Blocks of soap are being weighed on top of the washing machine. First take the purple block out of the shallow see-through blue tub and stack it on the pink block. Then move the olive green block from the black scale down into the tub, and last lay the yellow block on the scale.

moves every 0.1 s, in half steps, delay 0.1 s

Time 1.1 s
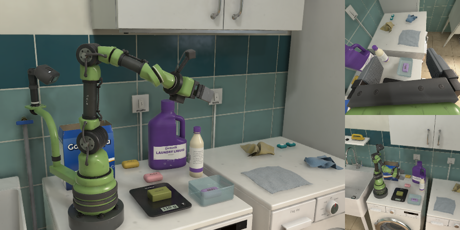C514 R524546516568540562568498426094

hold
R500506502494498499500
R502516504484494495500
R505536510465486489500
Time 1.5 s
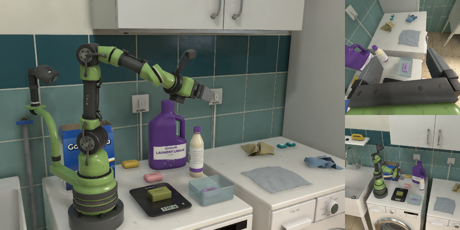C514 R524547516568540562568498427094

R509556515446476482500
R512574519430466478500
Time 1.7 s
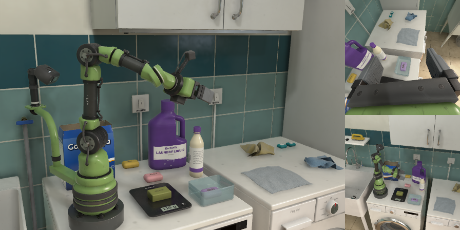C514 R524550517567544560571487430094

R514586521420458477500
R512590523416450475500
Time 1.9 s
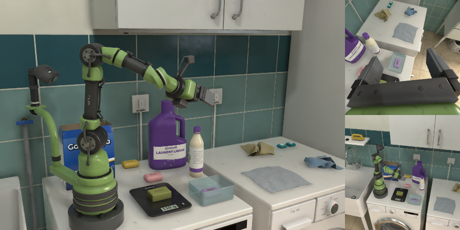C514 R525554518565550557574474438094

R512592523416444477500
R512592523418440477500
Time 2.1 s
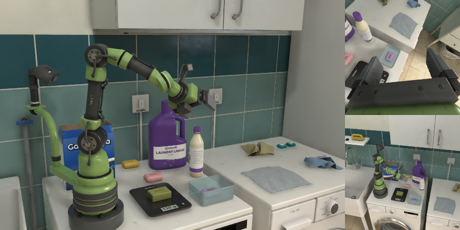C514 R526563520561561552580453462094

R514592523420436479491
R514592525424434480500
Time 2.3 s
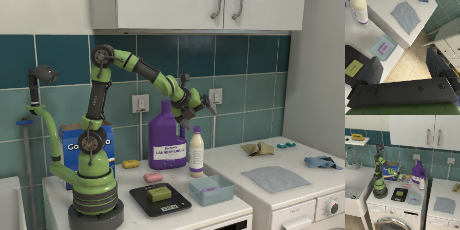C514 R527571522556568546580442489092

R514592525426430482491
R514594525428426482500
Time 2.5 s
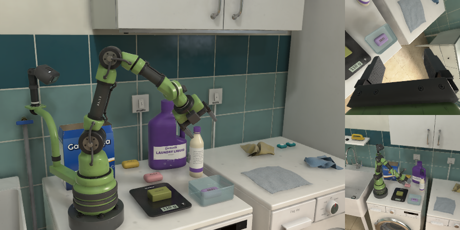C514 R529579524552575541577438517076

R512594525432422484491
R512594525437420485500
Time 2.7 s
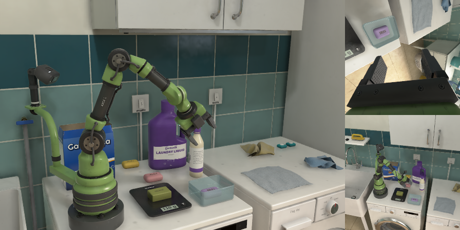C514 R529584526549579537570439538076

R514592525439418487494
R514592525443416489500
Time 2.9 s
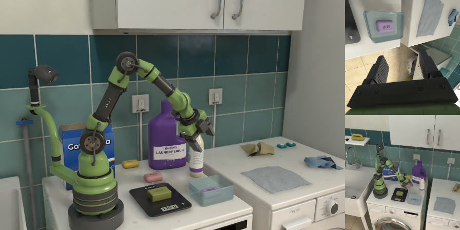C514 R531594528543585531552448568061

R514594525445412490500
R514594527449410490500
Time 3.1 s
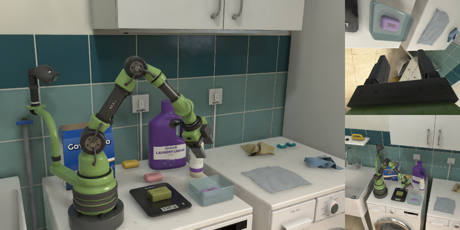C514 R532602530539588527531460586061

R514594527451408492500
R514590525455412494500
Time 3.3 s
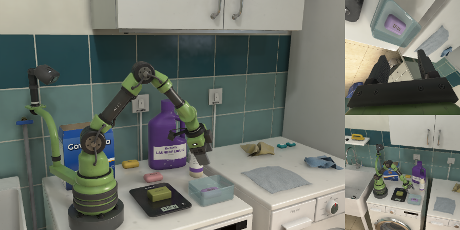C514 R533610533535591523507473596061

R512584525459418495500
R510570519466432497500
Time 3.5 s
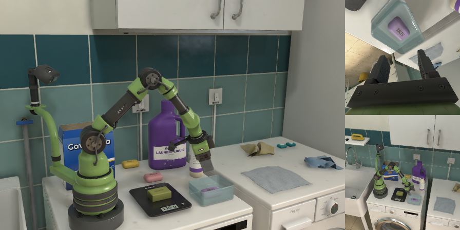C514 R534617535531593519482486597061

R507554515476448498500
R505534510484466499500
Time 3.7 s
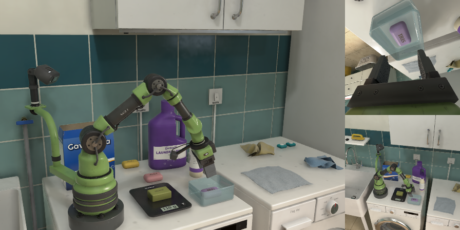C514 R535623536529594516463495593061

hold
R502506502
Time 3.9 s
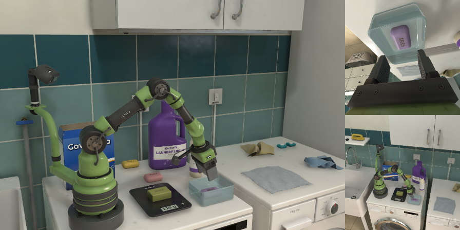C514 R536626537527595515454499589061

hold
hold
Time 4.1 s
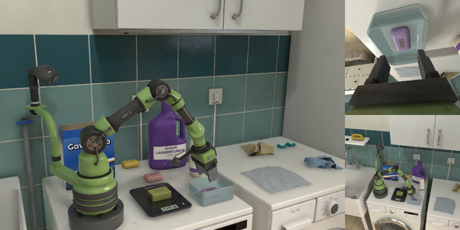C514 R536626537527595514453500588061

R500502500
R504516502
R508534503
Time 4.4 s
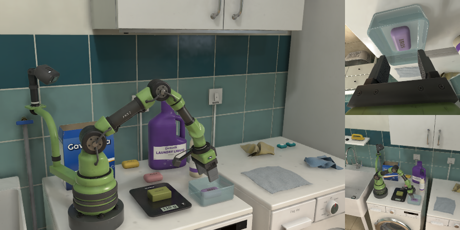C514 R536626537527595514453500588061

R513558507
R517574511
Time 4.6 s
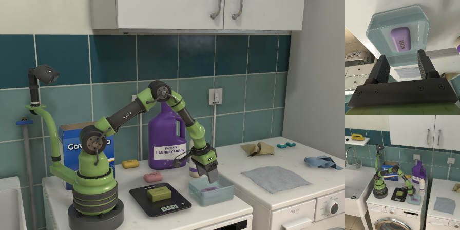C514 R537629538527595514453500588061

R517576511
R517568509
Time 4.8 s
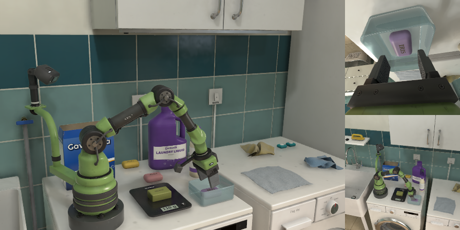C514 R538635538527595514453500588061

R512552505
R510538505
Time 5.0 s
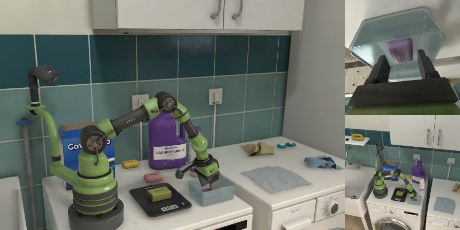C514 R539640539527595514453500588061

R506524503
R502512502
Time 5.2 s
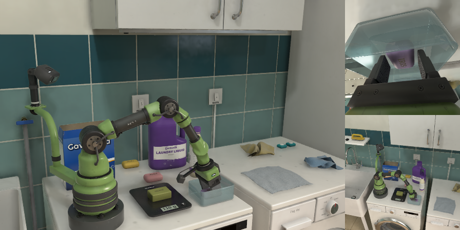C514 R540644539527595514453500588061

hold
R500500500500500500460
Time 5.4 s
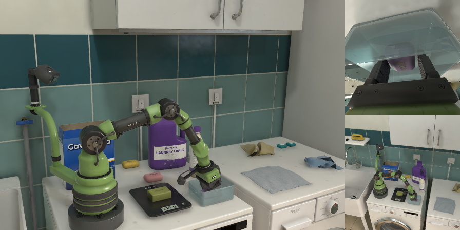C514 R540645540527595514453500588061

R500500500500500500460
R500500500500500500460
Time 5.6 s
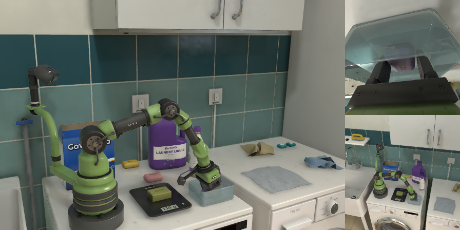C514 R540645540527595514453500588048

R500500500500500500490
R500498500500500500490
R500490500500500500490
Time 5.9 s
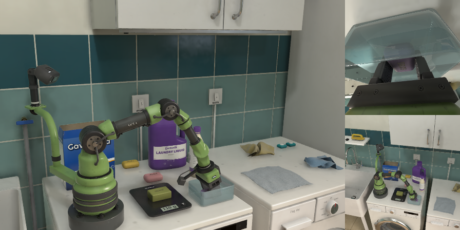C514 R540645540527595514453500588048

R500476500
R500454500
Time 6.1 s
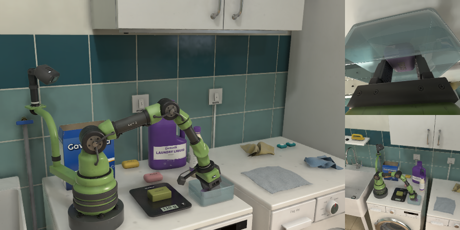C514 R540644540527595514453500588048

R500436500
R500426500
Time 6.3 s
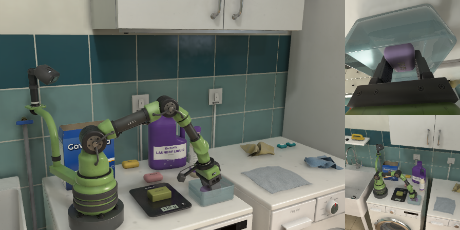C514 R540639540527595514453500588048

R500426498
R500438500
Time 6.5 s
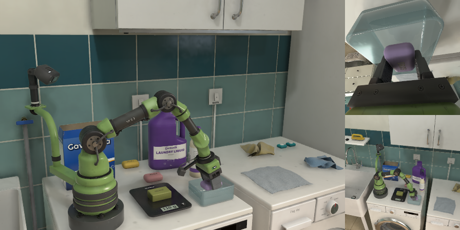C514 R540633540527595514453500588048

R500454500
R500474500
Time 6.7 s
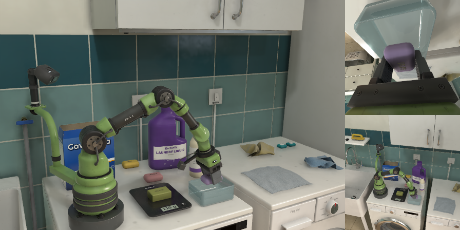C514 R540628540527595514453500588048

hold
hold
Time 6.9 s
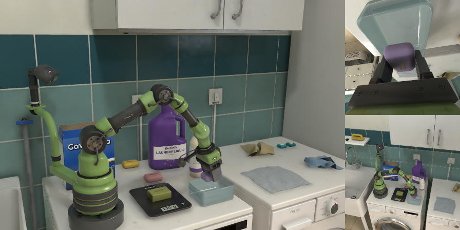C514 R540627540527595514453500588048

R500498500
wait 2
R495500506506500500500
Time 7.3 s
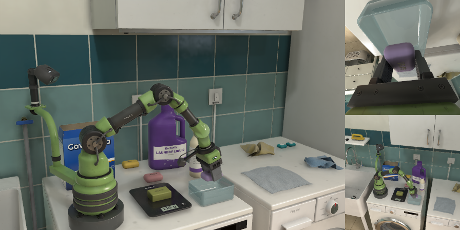C514 R540627540527595514453500588048

R487500511512500497500
R472498520516502495500
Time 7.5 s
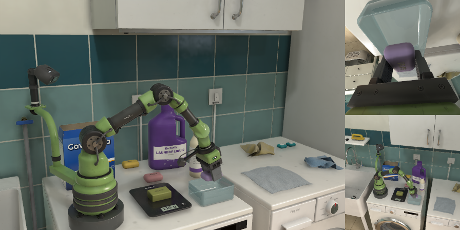C514 R540627540527595516453499588048

R460498529516504495500
R451498534515506493500
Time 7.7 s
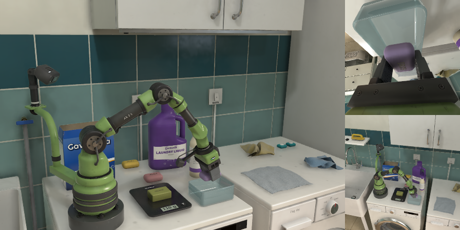C514 R538627542529594520453495588048

R433498544512504495500
R412498555506502498500
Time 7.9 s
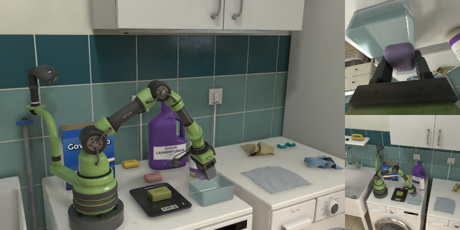C514 R533627545531592524455492589048

R393500567500498502500
R382500572
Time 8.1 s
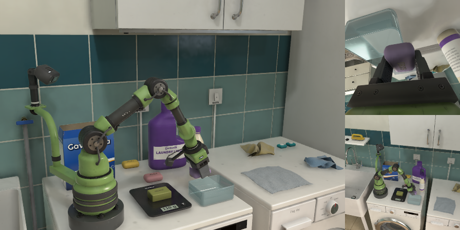C514 R526627550532591525455492589048

R378500574498496504500
R376500576
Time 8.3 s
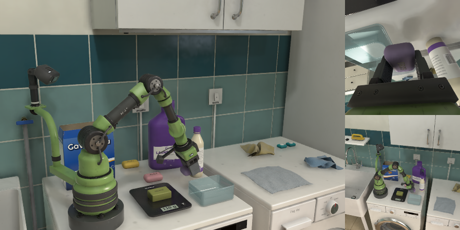C514 R517627555531592524454492588048

R378504576500496504500
R380506576
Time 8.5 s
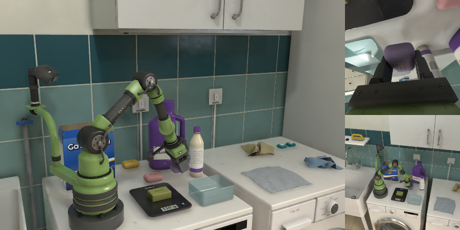C514 R507627561530592524453492588048

R391518569496500502500
R405532560492504503500
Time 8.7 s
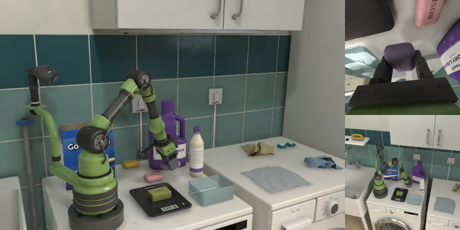C514 R497627567530592524453492588048

R429546544488508503500
R454552526486510503500
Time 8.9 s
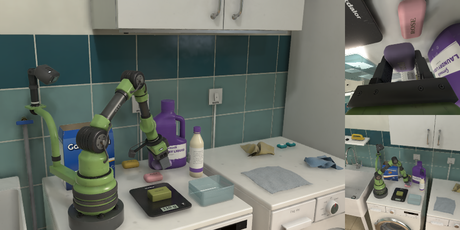C514 R490630572530593522454494588048

R475550512488510505500
R488542505490506505500
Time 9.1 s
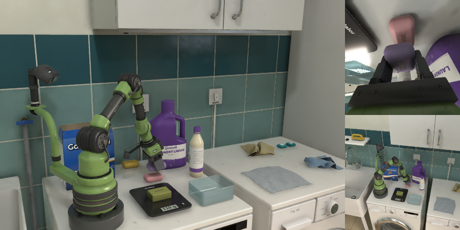C514 R486635574530594517456498590048

R494528500
hold
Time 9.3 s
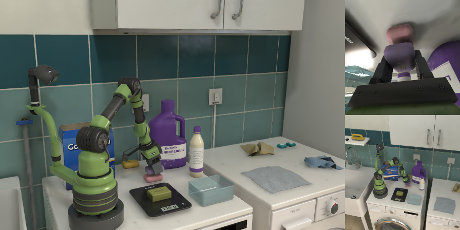C514 R485638574529595514458499591048

hold
hold
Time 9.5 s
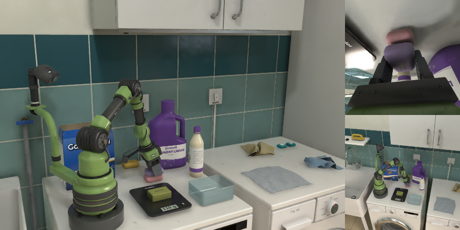C514 R485639574528595513458500591048

hold
R502502502500500500514
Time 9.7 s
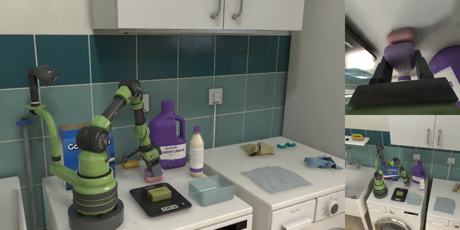C514 R485639574528595513458500591048

hold
hold
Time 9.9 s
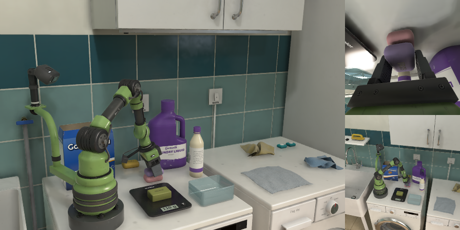C514 R485639574528595513458500591062

hold
R500494502
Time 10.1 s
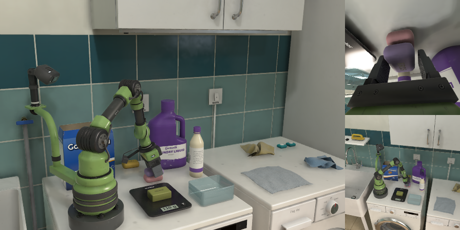C514 R485639574528595513458500591062

R500482502
R500466498502500498500
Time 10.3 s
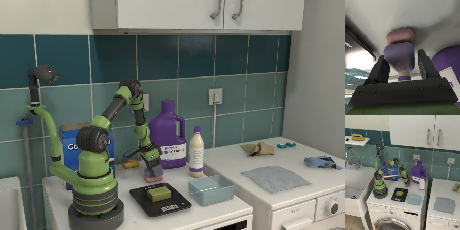C514 R485638574528595513458500591062

R503442492506498496500
R506430475508496495500
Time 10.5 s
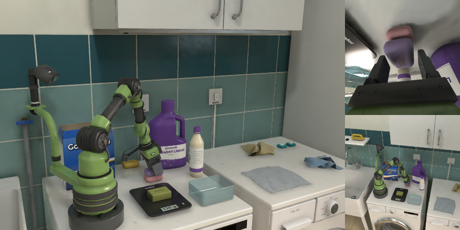C514 R485635574529595514458499591062

R515438443504496496500
R522458408498498498508
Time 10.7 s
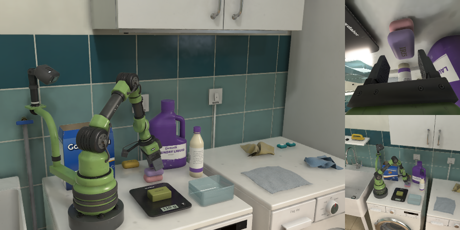C514 R486629571530594517456498590062

R527480383492500501500
R528498373488500505500
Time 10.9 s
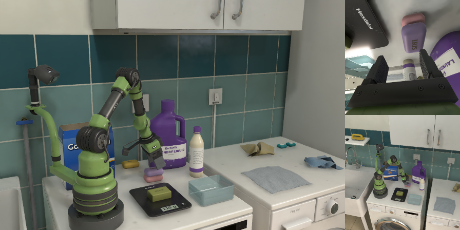C514 R488626562530594515456500590070

R527508369486500505500
R528514371489500507500
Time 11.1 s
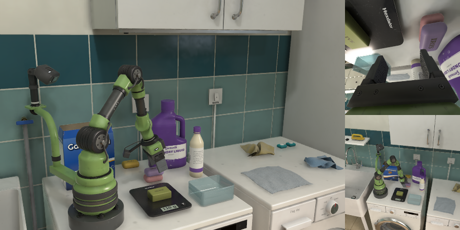C514 R491626552529595512456502590070

R524514380493498507500
R520514396499496508500
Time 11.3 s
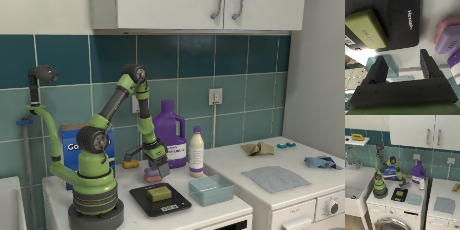C514 R493627542527596510455503589070

R514512421503494508500
R510508445505496508500
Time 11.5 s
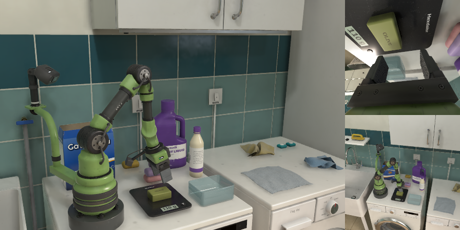C514 R494628534525596511454502589070

hold
hold
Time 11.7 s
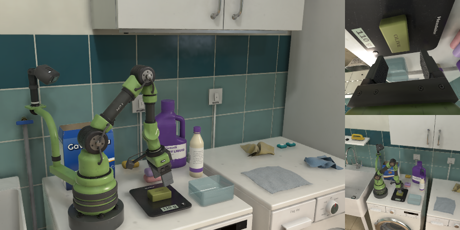C514 R495629532523597512453500588070

R500502496
R500502498
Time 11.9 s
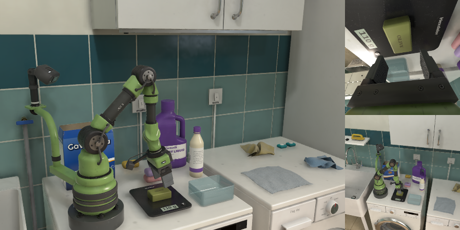C514 R495629531523597512453500588070

hold
hold
R498508498
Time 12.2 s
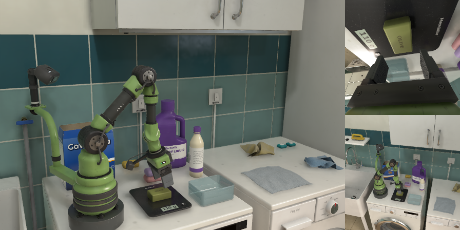C514 R495629531523597512453500588070

R496518498
R494534497
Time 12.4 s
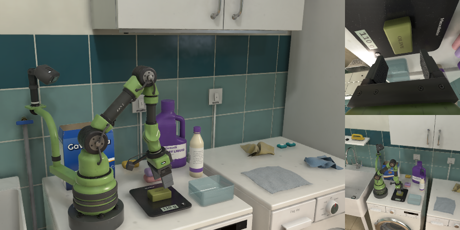C514 R495630530523597512453500588070

R490546495
R490552495
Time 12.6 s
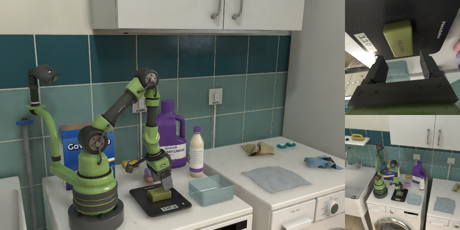C514 R494633530523597512453500588070

R490548495
R492538497
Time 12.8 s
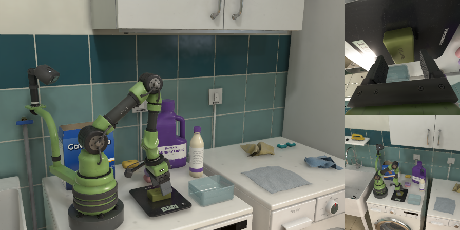C514 R493638530523597512453500588070

R494528497
R496518498
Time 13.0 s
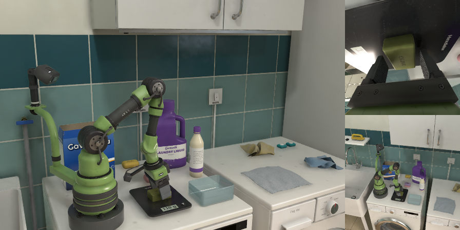C514 R493640529523597512453500588070

hold
R498504500
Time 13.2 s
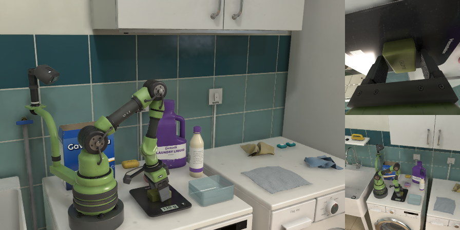C514 R492641529523597512453500588070

R498502500500500500460
R500502500500500500460
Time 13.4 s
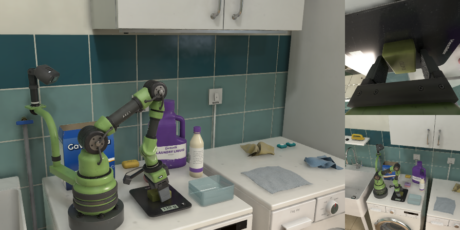C514 R492642529523597512453500588064

R500500500500500500460
R500500500500500500490
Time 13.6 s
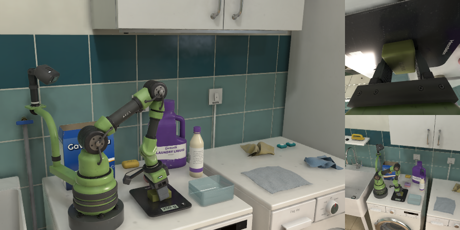C514 R492642529523597512453500588048

R500500500500500500490
R502490502500500500490
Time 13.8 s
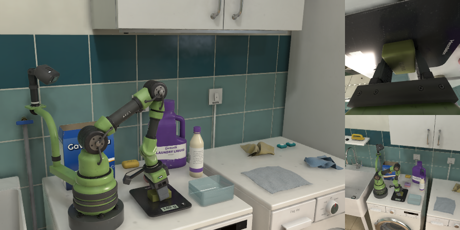C514 R492642529523597512453500588048

R504474504
R510450505
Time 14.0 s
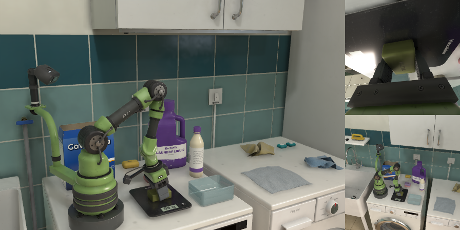C514 R493640529523597512453500588048

R513428507
R515426509
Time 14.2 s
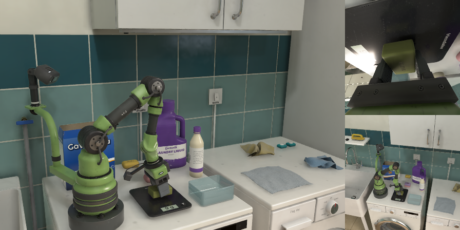C514 R494635530523597512453500588048

R511436507
R508458505
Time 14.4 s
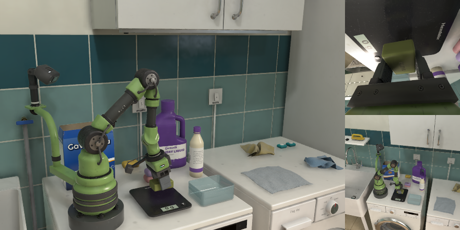C514 R495629531523597512453500588048

hold
hold
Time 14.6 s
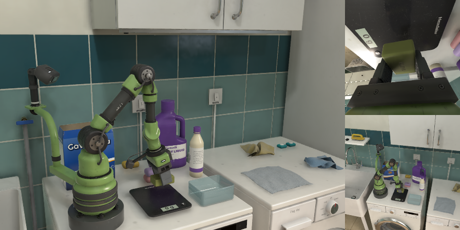C514 R495627531523597512453500588048

hold
hold
R516498503
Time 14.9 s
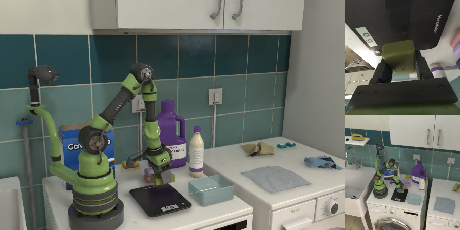C514 R495627531523597512453500588048

R535498507
R565496513
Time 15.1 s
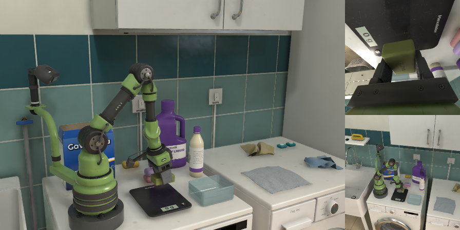C514 R496627531523597512453500588048

R592494519500502498500
R616492521502502498500
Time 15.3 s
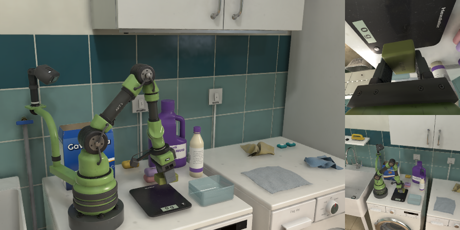C514 R502626532522597512453500588048

R628492524504502498500
R636492523
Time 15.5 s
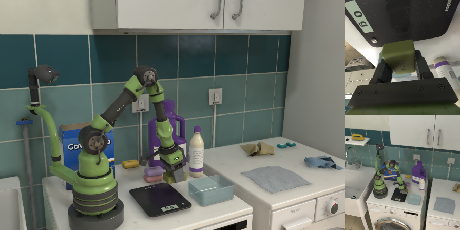C514 R511626534523597512454499589048

R637498525
R628516524500498498500
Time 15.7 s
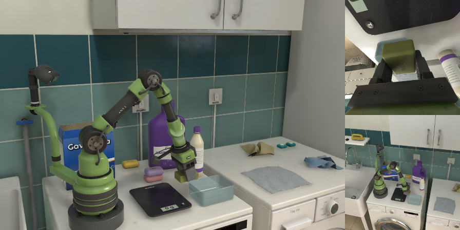C514 R522625536523596513454498589048

R614540519498498498500
R579564514
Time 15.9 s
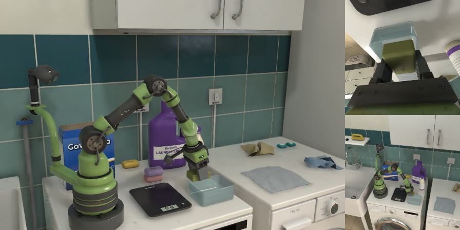C514 R533627538523596513453499588048

R543580507498500500500
R516580503
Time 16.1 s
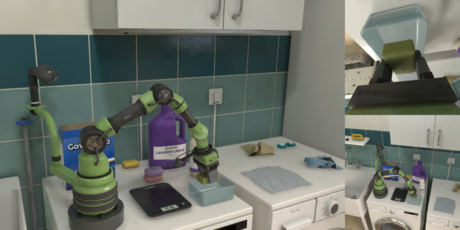C514 R538630539523597513453499588048

R504572500
R500554500
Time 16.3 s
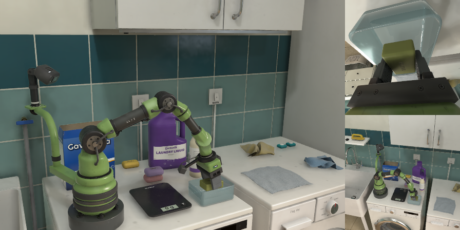C514 R540639539522597512453500588048

R498540500
R500522500
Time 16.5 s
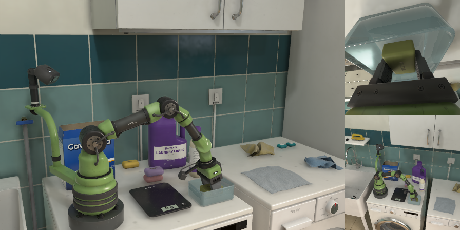C514 R540643539523597512453500588048

hold
R500504500
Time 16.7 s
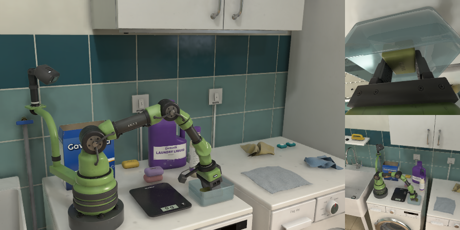C514 R540645539523597512453500588048

hold
hold
R500502500500500500513
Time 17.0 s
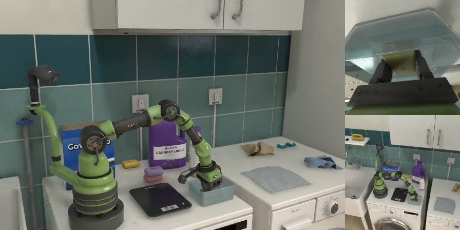C514 R540645539523597512453500588048

hold
hold
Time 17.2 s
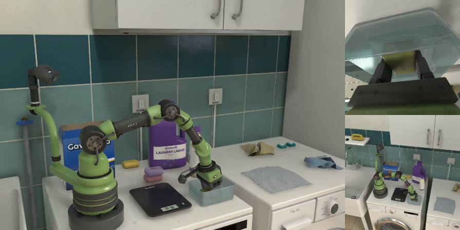C514 R540645539522597512453500588061

hold
R500498500
R500486500
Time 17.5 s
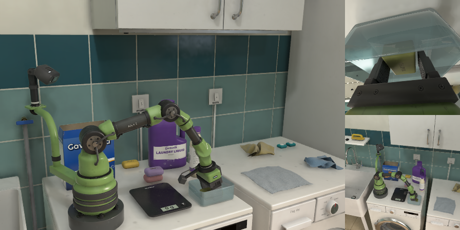C514 R540645539523597512453500588061

R500468500
R500442500
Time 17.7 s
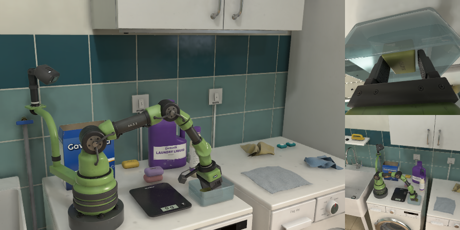C514 R540643539523597512453500588061

R496422502500498500500
R483402509500490498500
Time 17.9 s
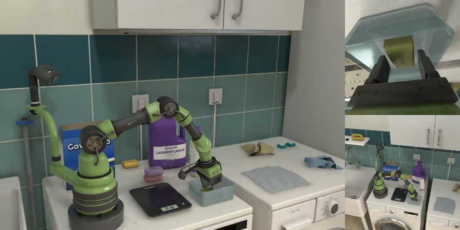C514 R540638539523597512453500588061

R463396519500478496500
R434412531498466496500
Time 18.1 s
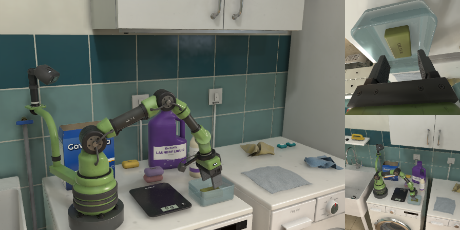C514 R538629541523596513449500586061

R411440543496458498500
R392468553496454502500
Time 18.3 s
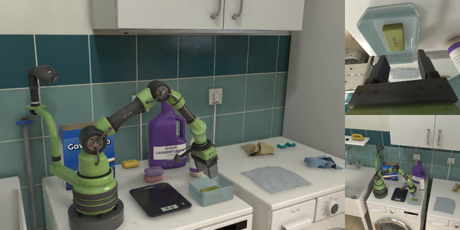C514 R532623544523596515440502580061

R382488558496452504507
R379498560496450504500
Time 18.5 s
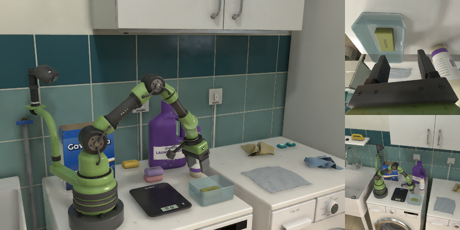C514 R525621547521596516433502574061

R377502560498450502513
R377502560498450502500
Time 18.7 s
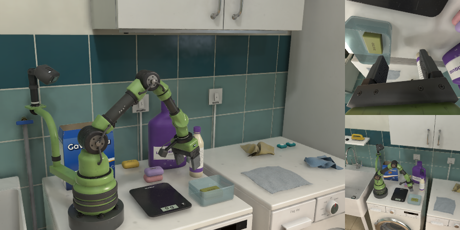C514 R513621553517597518421502561076

R376502558498450504507
R378502558498450504500
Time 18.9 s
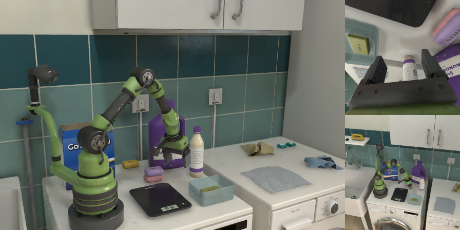C514 R503621558514597520413502550083

R379504560498448504511
R379506564500448504500
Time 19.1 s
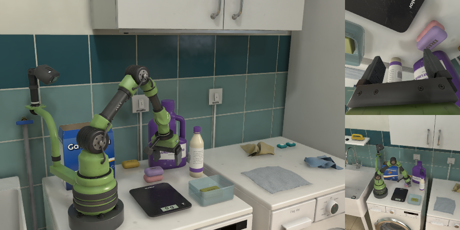C514 R493621563510597521407502537094

R381508566500450504500
R384510572502450504500
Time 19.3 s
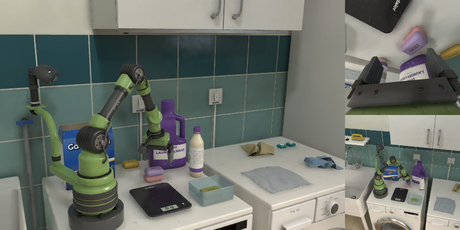C514 R484622568506597522403501523094

R390512577504450504500
R395516587506450503500
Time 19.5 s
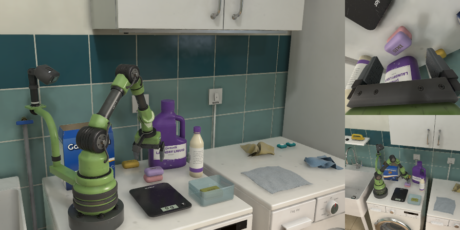C514 R477623572503597523401500513094

R403520594506450503500
R412526604508450505500
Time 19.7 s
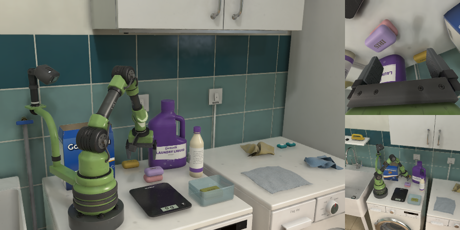C514 R467624581498597525400499496094

R425532609510452505500
R441536611512454503500
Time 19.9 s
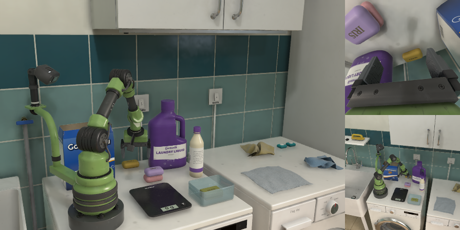C514 R460627589494596526402498482094

R457536606512458501500
R473530587512466501500
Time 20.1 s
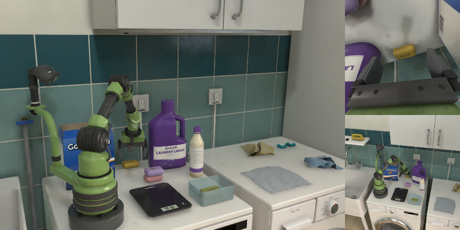C514 R457629596491596528404498473094

R483524564510476501500
R491516539
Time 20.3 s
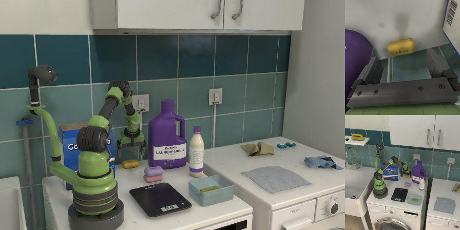C514 R455631604487595530407499463094

hold
R499504508502498500500
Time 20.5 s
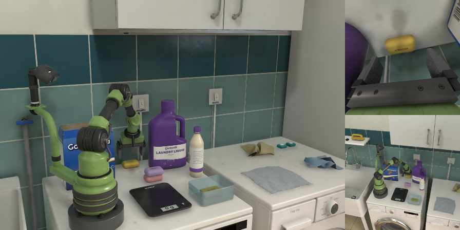C514 R454632606486594531408500460094

hold
hold
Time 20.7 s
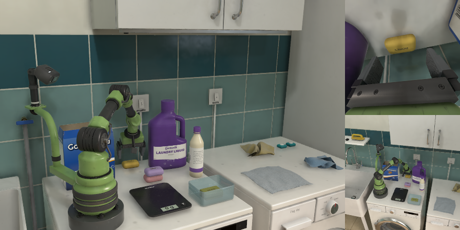C514 R454633607486594531408500460094

hold
R500510506
R501522510
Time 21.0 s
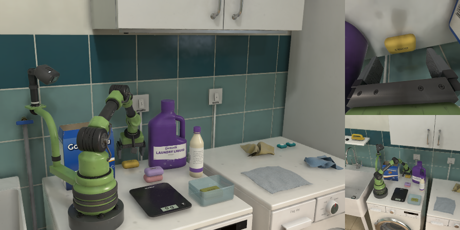C514 R454633607486594531408500460094

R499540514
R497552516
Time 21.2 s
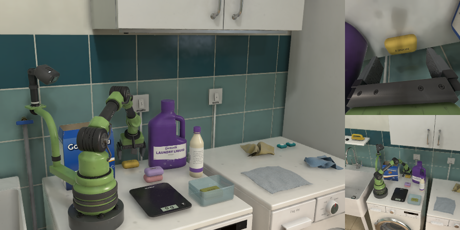C514 R454636608486594531408500460094

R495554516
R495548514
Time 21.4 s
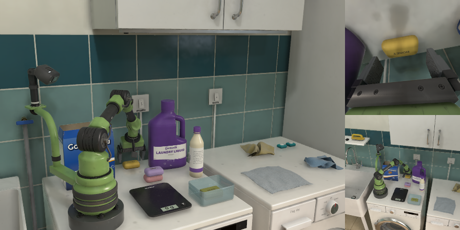C514 R454640609486594531408500460094

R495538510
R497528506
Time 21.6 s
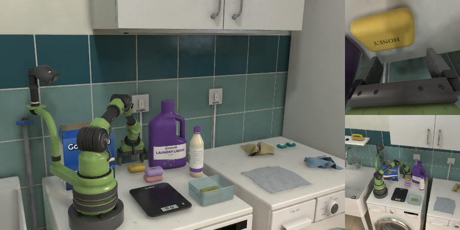C514 R453644610486594531408500460094

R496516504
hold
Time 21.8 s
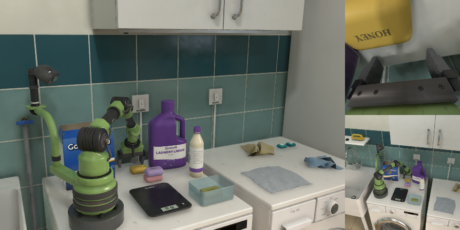C514 R453645611486594531408500460094

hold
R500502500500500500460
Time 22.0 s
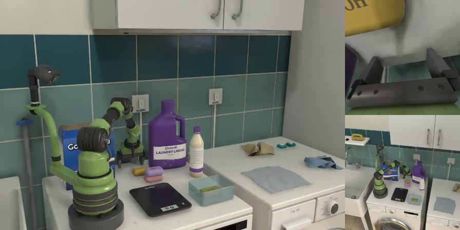C514 R453646611486594531408500460094

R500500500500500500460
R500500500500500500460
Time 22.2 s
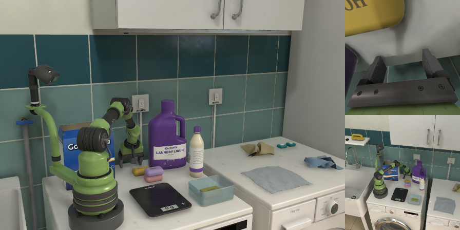C514 R453646611486594531408500460068

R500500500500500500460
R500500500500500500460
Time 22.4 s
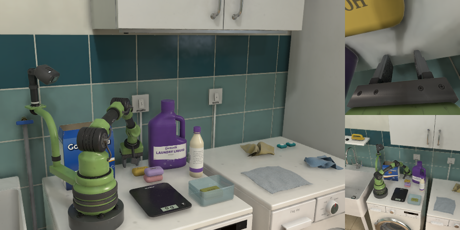C514 R453646611486594531408500460026

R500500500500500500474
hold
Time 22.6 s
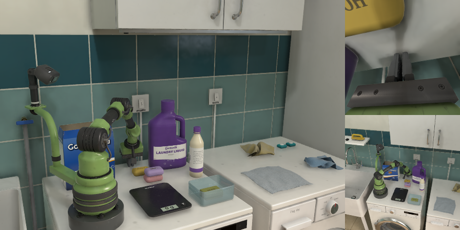C514 R453646611486594531408500460000

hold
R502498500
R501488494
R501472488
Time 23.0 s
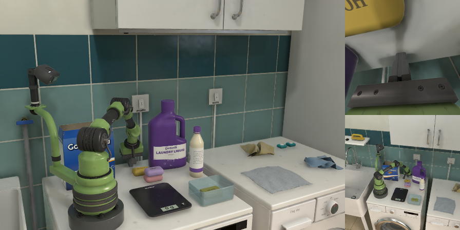C514 R453646611486594531408500460000

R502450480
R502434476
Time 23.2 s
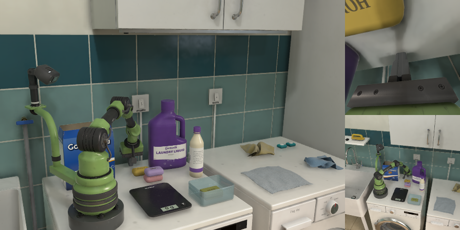C514 R453644610486594531408500460000

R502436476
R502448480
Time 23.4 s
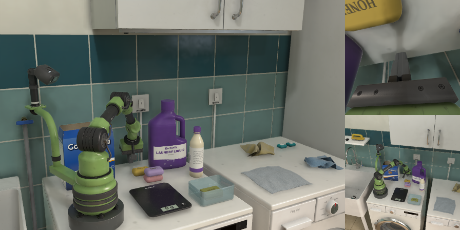C514 R453638608486594532408500460000

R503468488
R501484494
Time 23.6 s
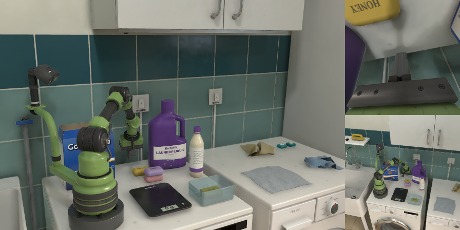C514 R453634606486594532408500460000

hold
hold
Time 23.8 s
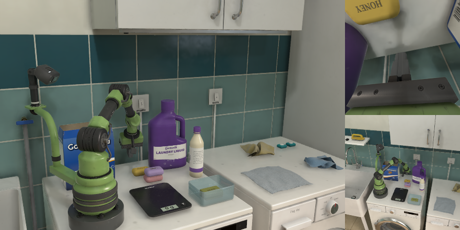C514 R454632606486594531408500460000

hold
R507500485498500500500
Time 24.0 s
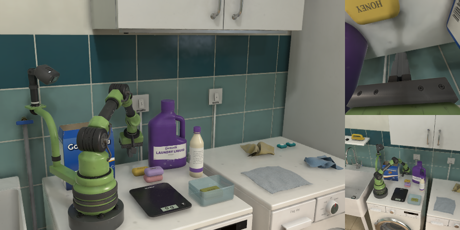C514 R454632606486594531408500460000

R515500469496500498540
R531502441492500497540
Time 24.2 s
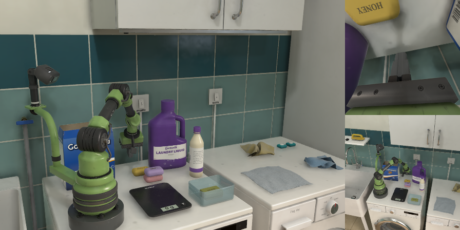C514 R455632604487594530408500460006

R548502420490502495540
R563504411487502493540
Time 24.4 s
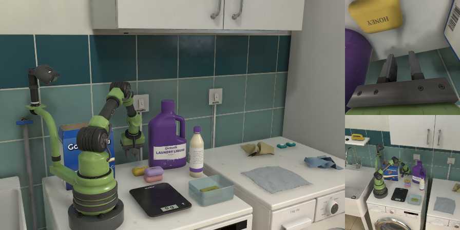C514 R458632598488595528408500460046

R569504414485502493540
R563504433488502495521
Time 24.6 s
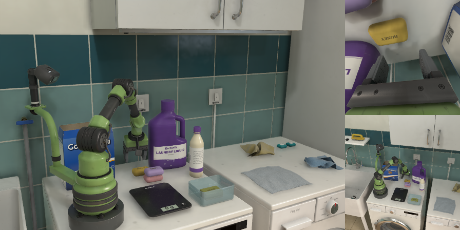C514 R462632593489596526408500461078

R550504452
R532504473494500498500
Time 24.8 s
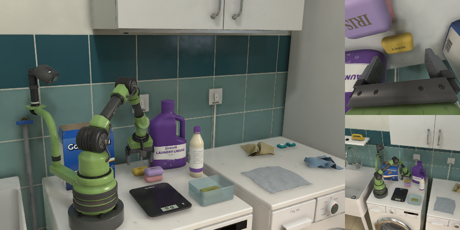C514 R468633586491597522408500461088

hold
hold
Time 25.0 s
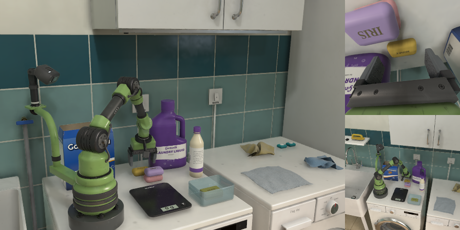C514 R470633585491597521408500461088

hold
hold
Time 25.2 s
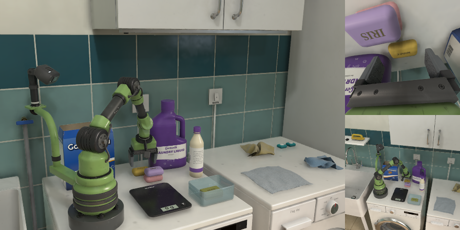C514 R470633585491597521408500461088

R498510502500498500500
R497524506
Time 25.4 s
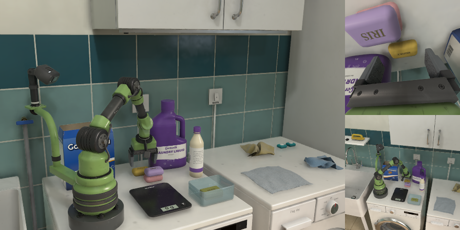C514 R470633585491597521408500461088

R495540510
R495552512500498500500
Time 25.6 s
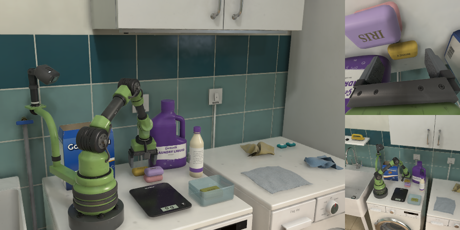C514 R470636585491597520408500461088

R495552512
R495546512
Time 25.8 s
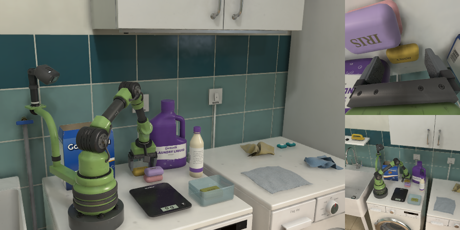C514 R469641586491597520408499460088

R497536510
R497528506
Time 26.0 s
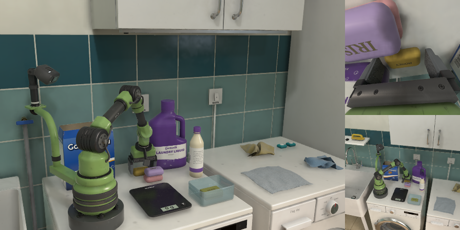C514 R469644587491597520408500460088

hold
R498508502
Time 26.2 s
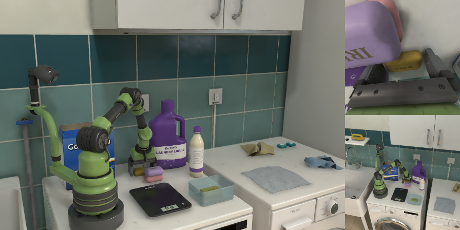C514 R469646588491597520408499460088

hold
R500500502500500500460
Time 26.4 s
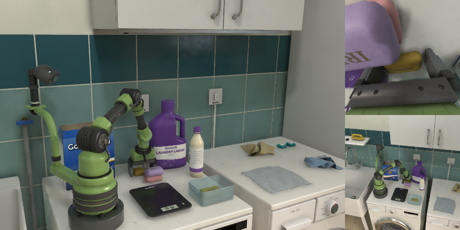C514 R469646588491597520408500460088

R500500500500500500460
R500500500500500500460
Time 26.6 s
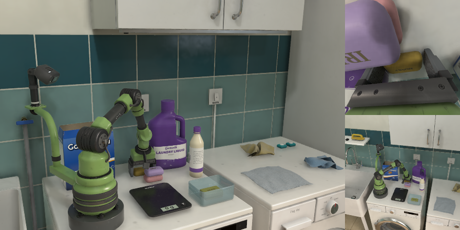C514 R469646588491597520408500460076

R500500500500500500490
R500498500500500500490
R500490498500500500490
R500476496
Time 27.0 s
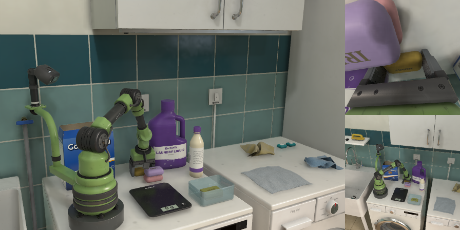C514 R469646588491597520408499460075

R497454492
R495434490
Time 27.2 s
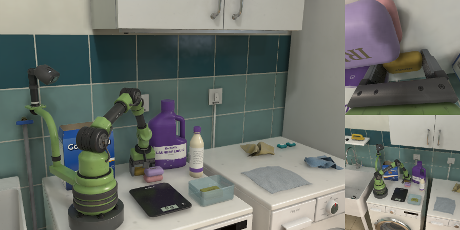C514 R469644588491597520408500460075

R495424488
R495424488
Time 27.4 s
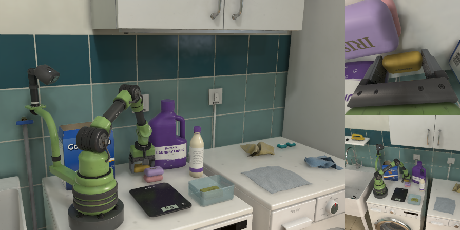C514 R468639587491597520408500460075

R495436490
R495454492
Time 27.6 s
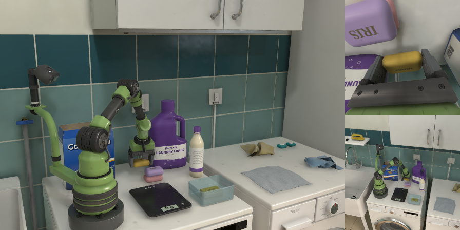C514 R468632586491597520408500460075

R498472496
hold
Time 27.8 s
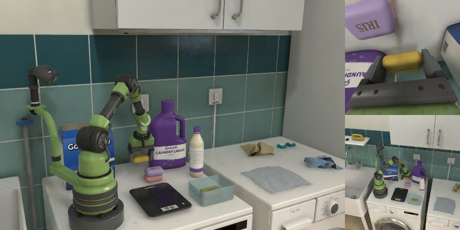C514 R467629585491597520408500460075

hold
hold
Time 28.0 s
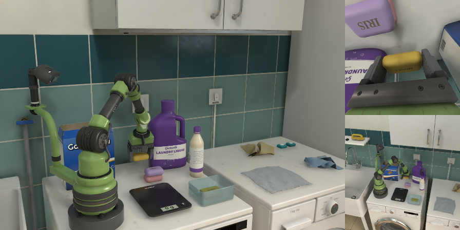C514 R467628585491597520408499460075

hold
R505496488500508498500
R514492471498520498500
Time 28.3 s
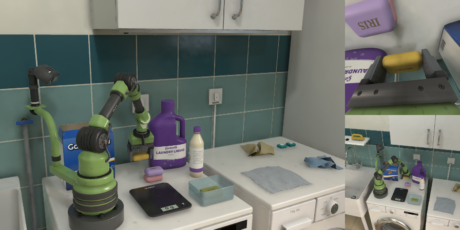C514 R467628585491597520408499460075

R525488442496540496500
R537486417496558494500
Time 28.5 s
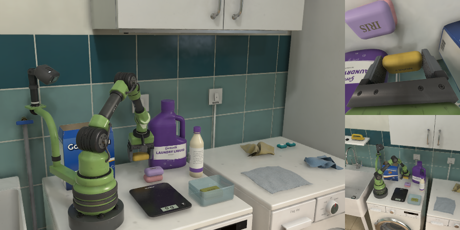C514 R469627583493598520406500466075

R546486396495572492500
R549486386495580492500
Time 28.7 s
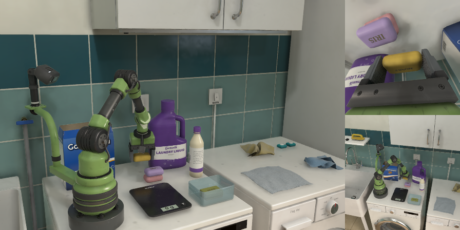C514 R472626576498598520402501482075

R550490379498584494500
R550494377502584496500
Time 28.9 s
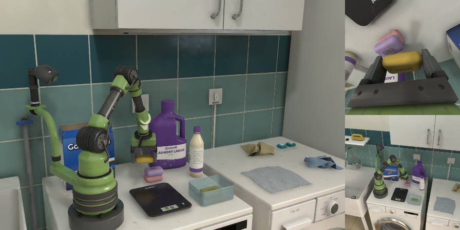C514 R476625566504598519400503504075

R552498377504584496500
R550502377504584496500
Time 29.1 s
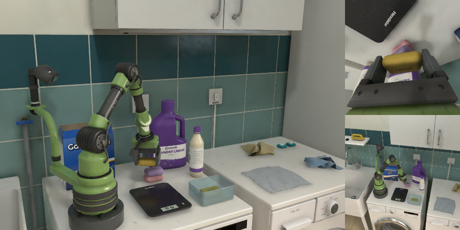C514 R480624557509598518404504528075

R550516379506584496500
R547532384506582498500
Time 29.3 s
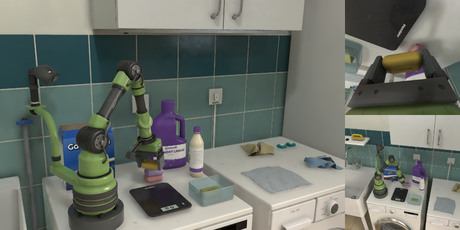C514 R484624547515598516413505549075

R538552401506576501500
R528566423504570504500
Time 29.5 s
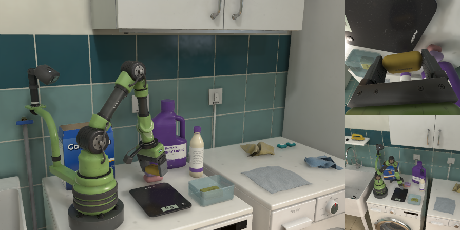C514 R488627538519597514427504568075

R516572451504556506500
R508568471502542504500
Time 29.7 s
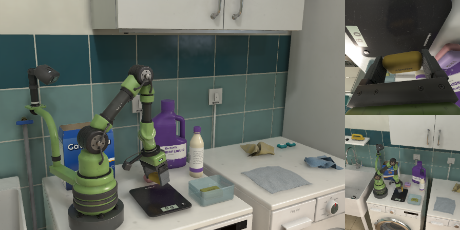C514 R490632532520597512441502581075

R503554488502526504500
R501540494502512502500
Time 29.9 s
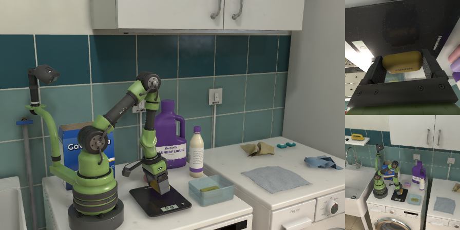C514 R491638530520597510451501587075

R500524498
R500512500
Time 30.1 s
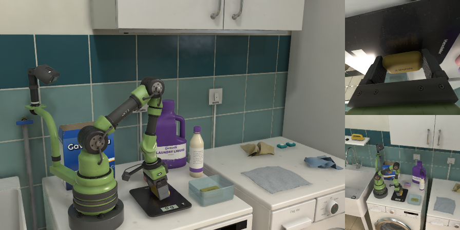C514 R491640530520597510453500588075

hold
hold
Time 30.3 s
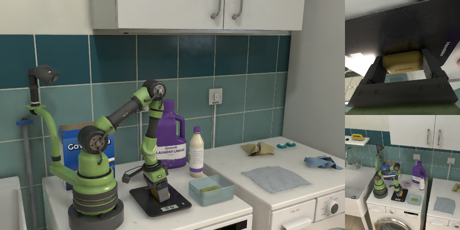C514 R491642530520597511453500588075

hold
R500502500500500500515
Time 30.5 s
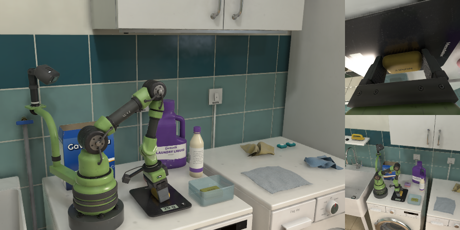C514 R491642530520597511453500588075

hold
hold
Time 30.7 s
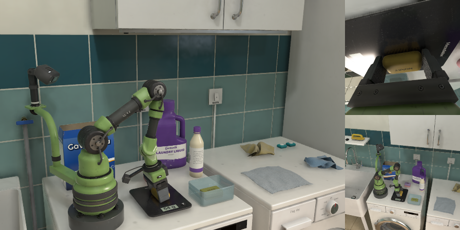C514 R491642530520597511453500588090

hold
R500492500
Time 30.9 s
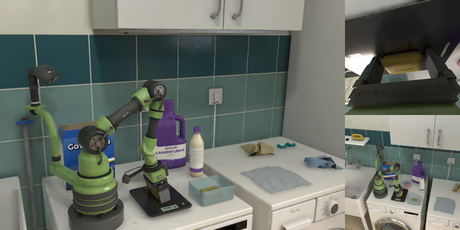C514 R491642530520597511453500588090

R500480500
R500458500
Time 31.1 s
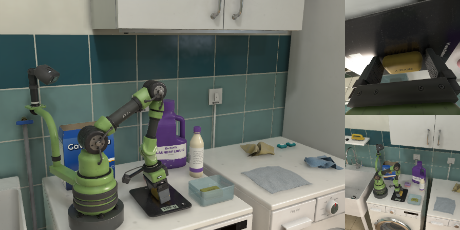C514 R491642530520597511453500588090

R500434500
R500414500
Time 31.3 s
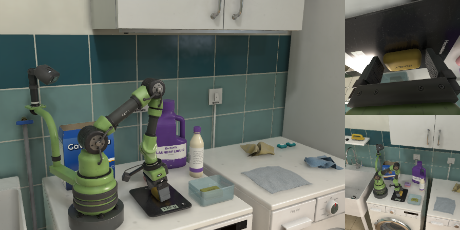C514 R491638530520597511453500588090

R500402500
R500408500
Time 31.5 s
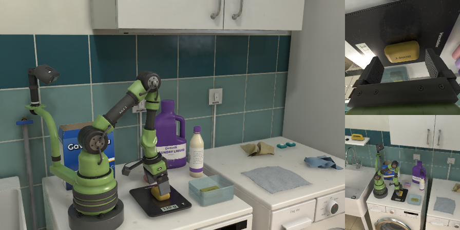C514 R491633530520597511453500588090

R500428500
R500450500
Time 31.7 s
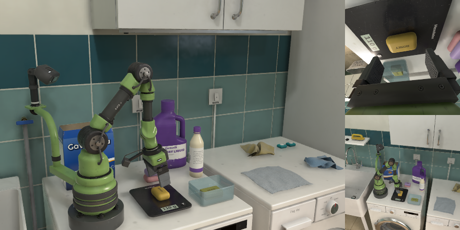C514 R491623530520597511453500588090

R500472500
hold
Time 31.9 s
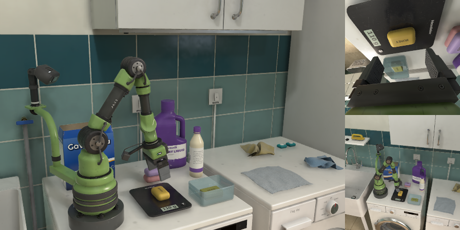C514 R491619530520597511453500588090

hold
hold
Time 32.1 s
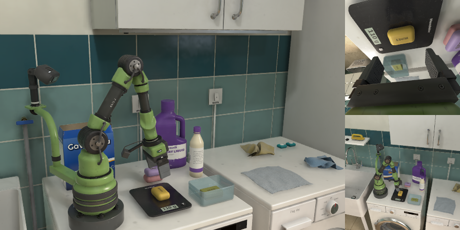C514 R491618530520597511453499588090

hold
R500500500500500500500
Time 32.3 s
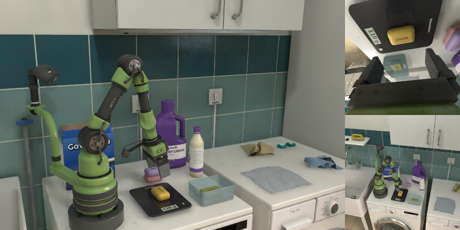C514 R491618530520597511453499588090

hold
hold
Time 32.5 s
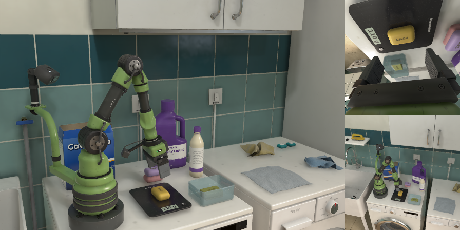C514 R491618530520597511453499588090

hold
hold
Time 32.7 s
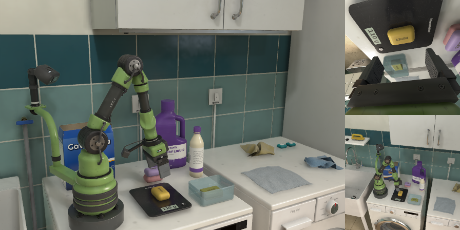C514 R491618530520597511453499588090

hold
hold
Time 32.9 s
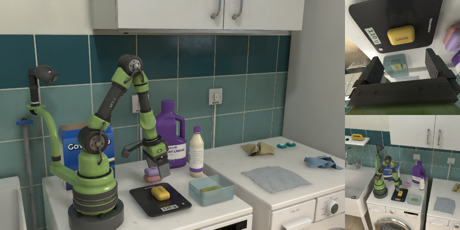C514 R491618530520597511453499588090

done
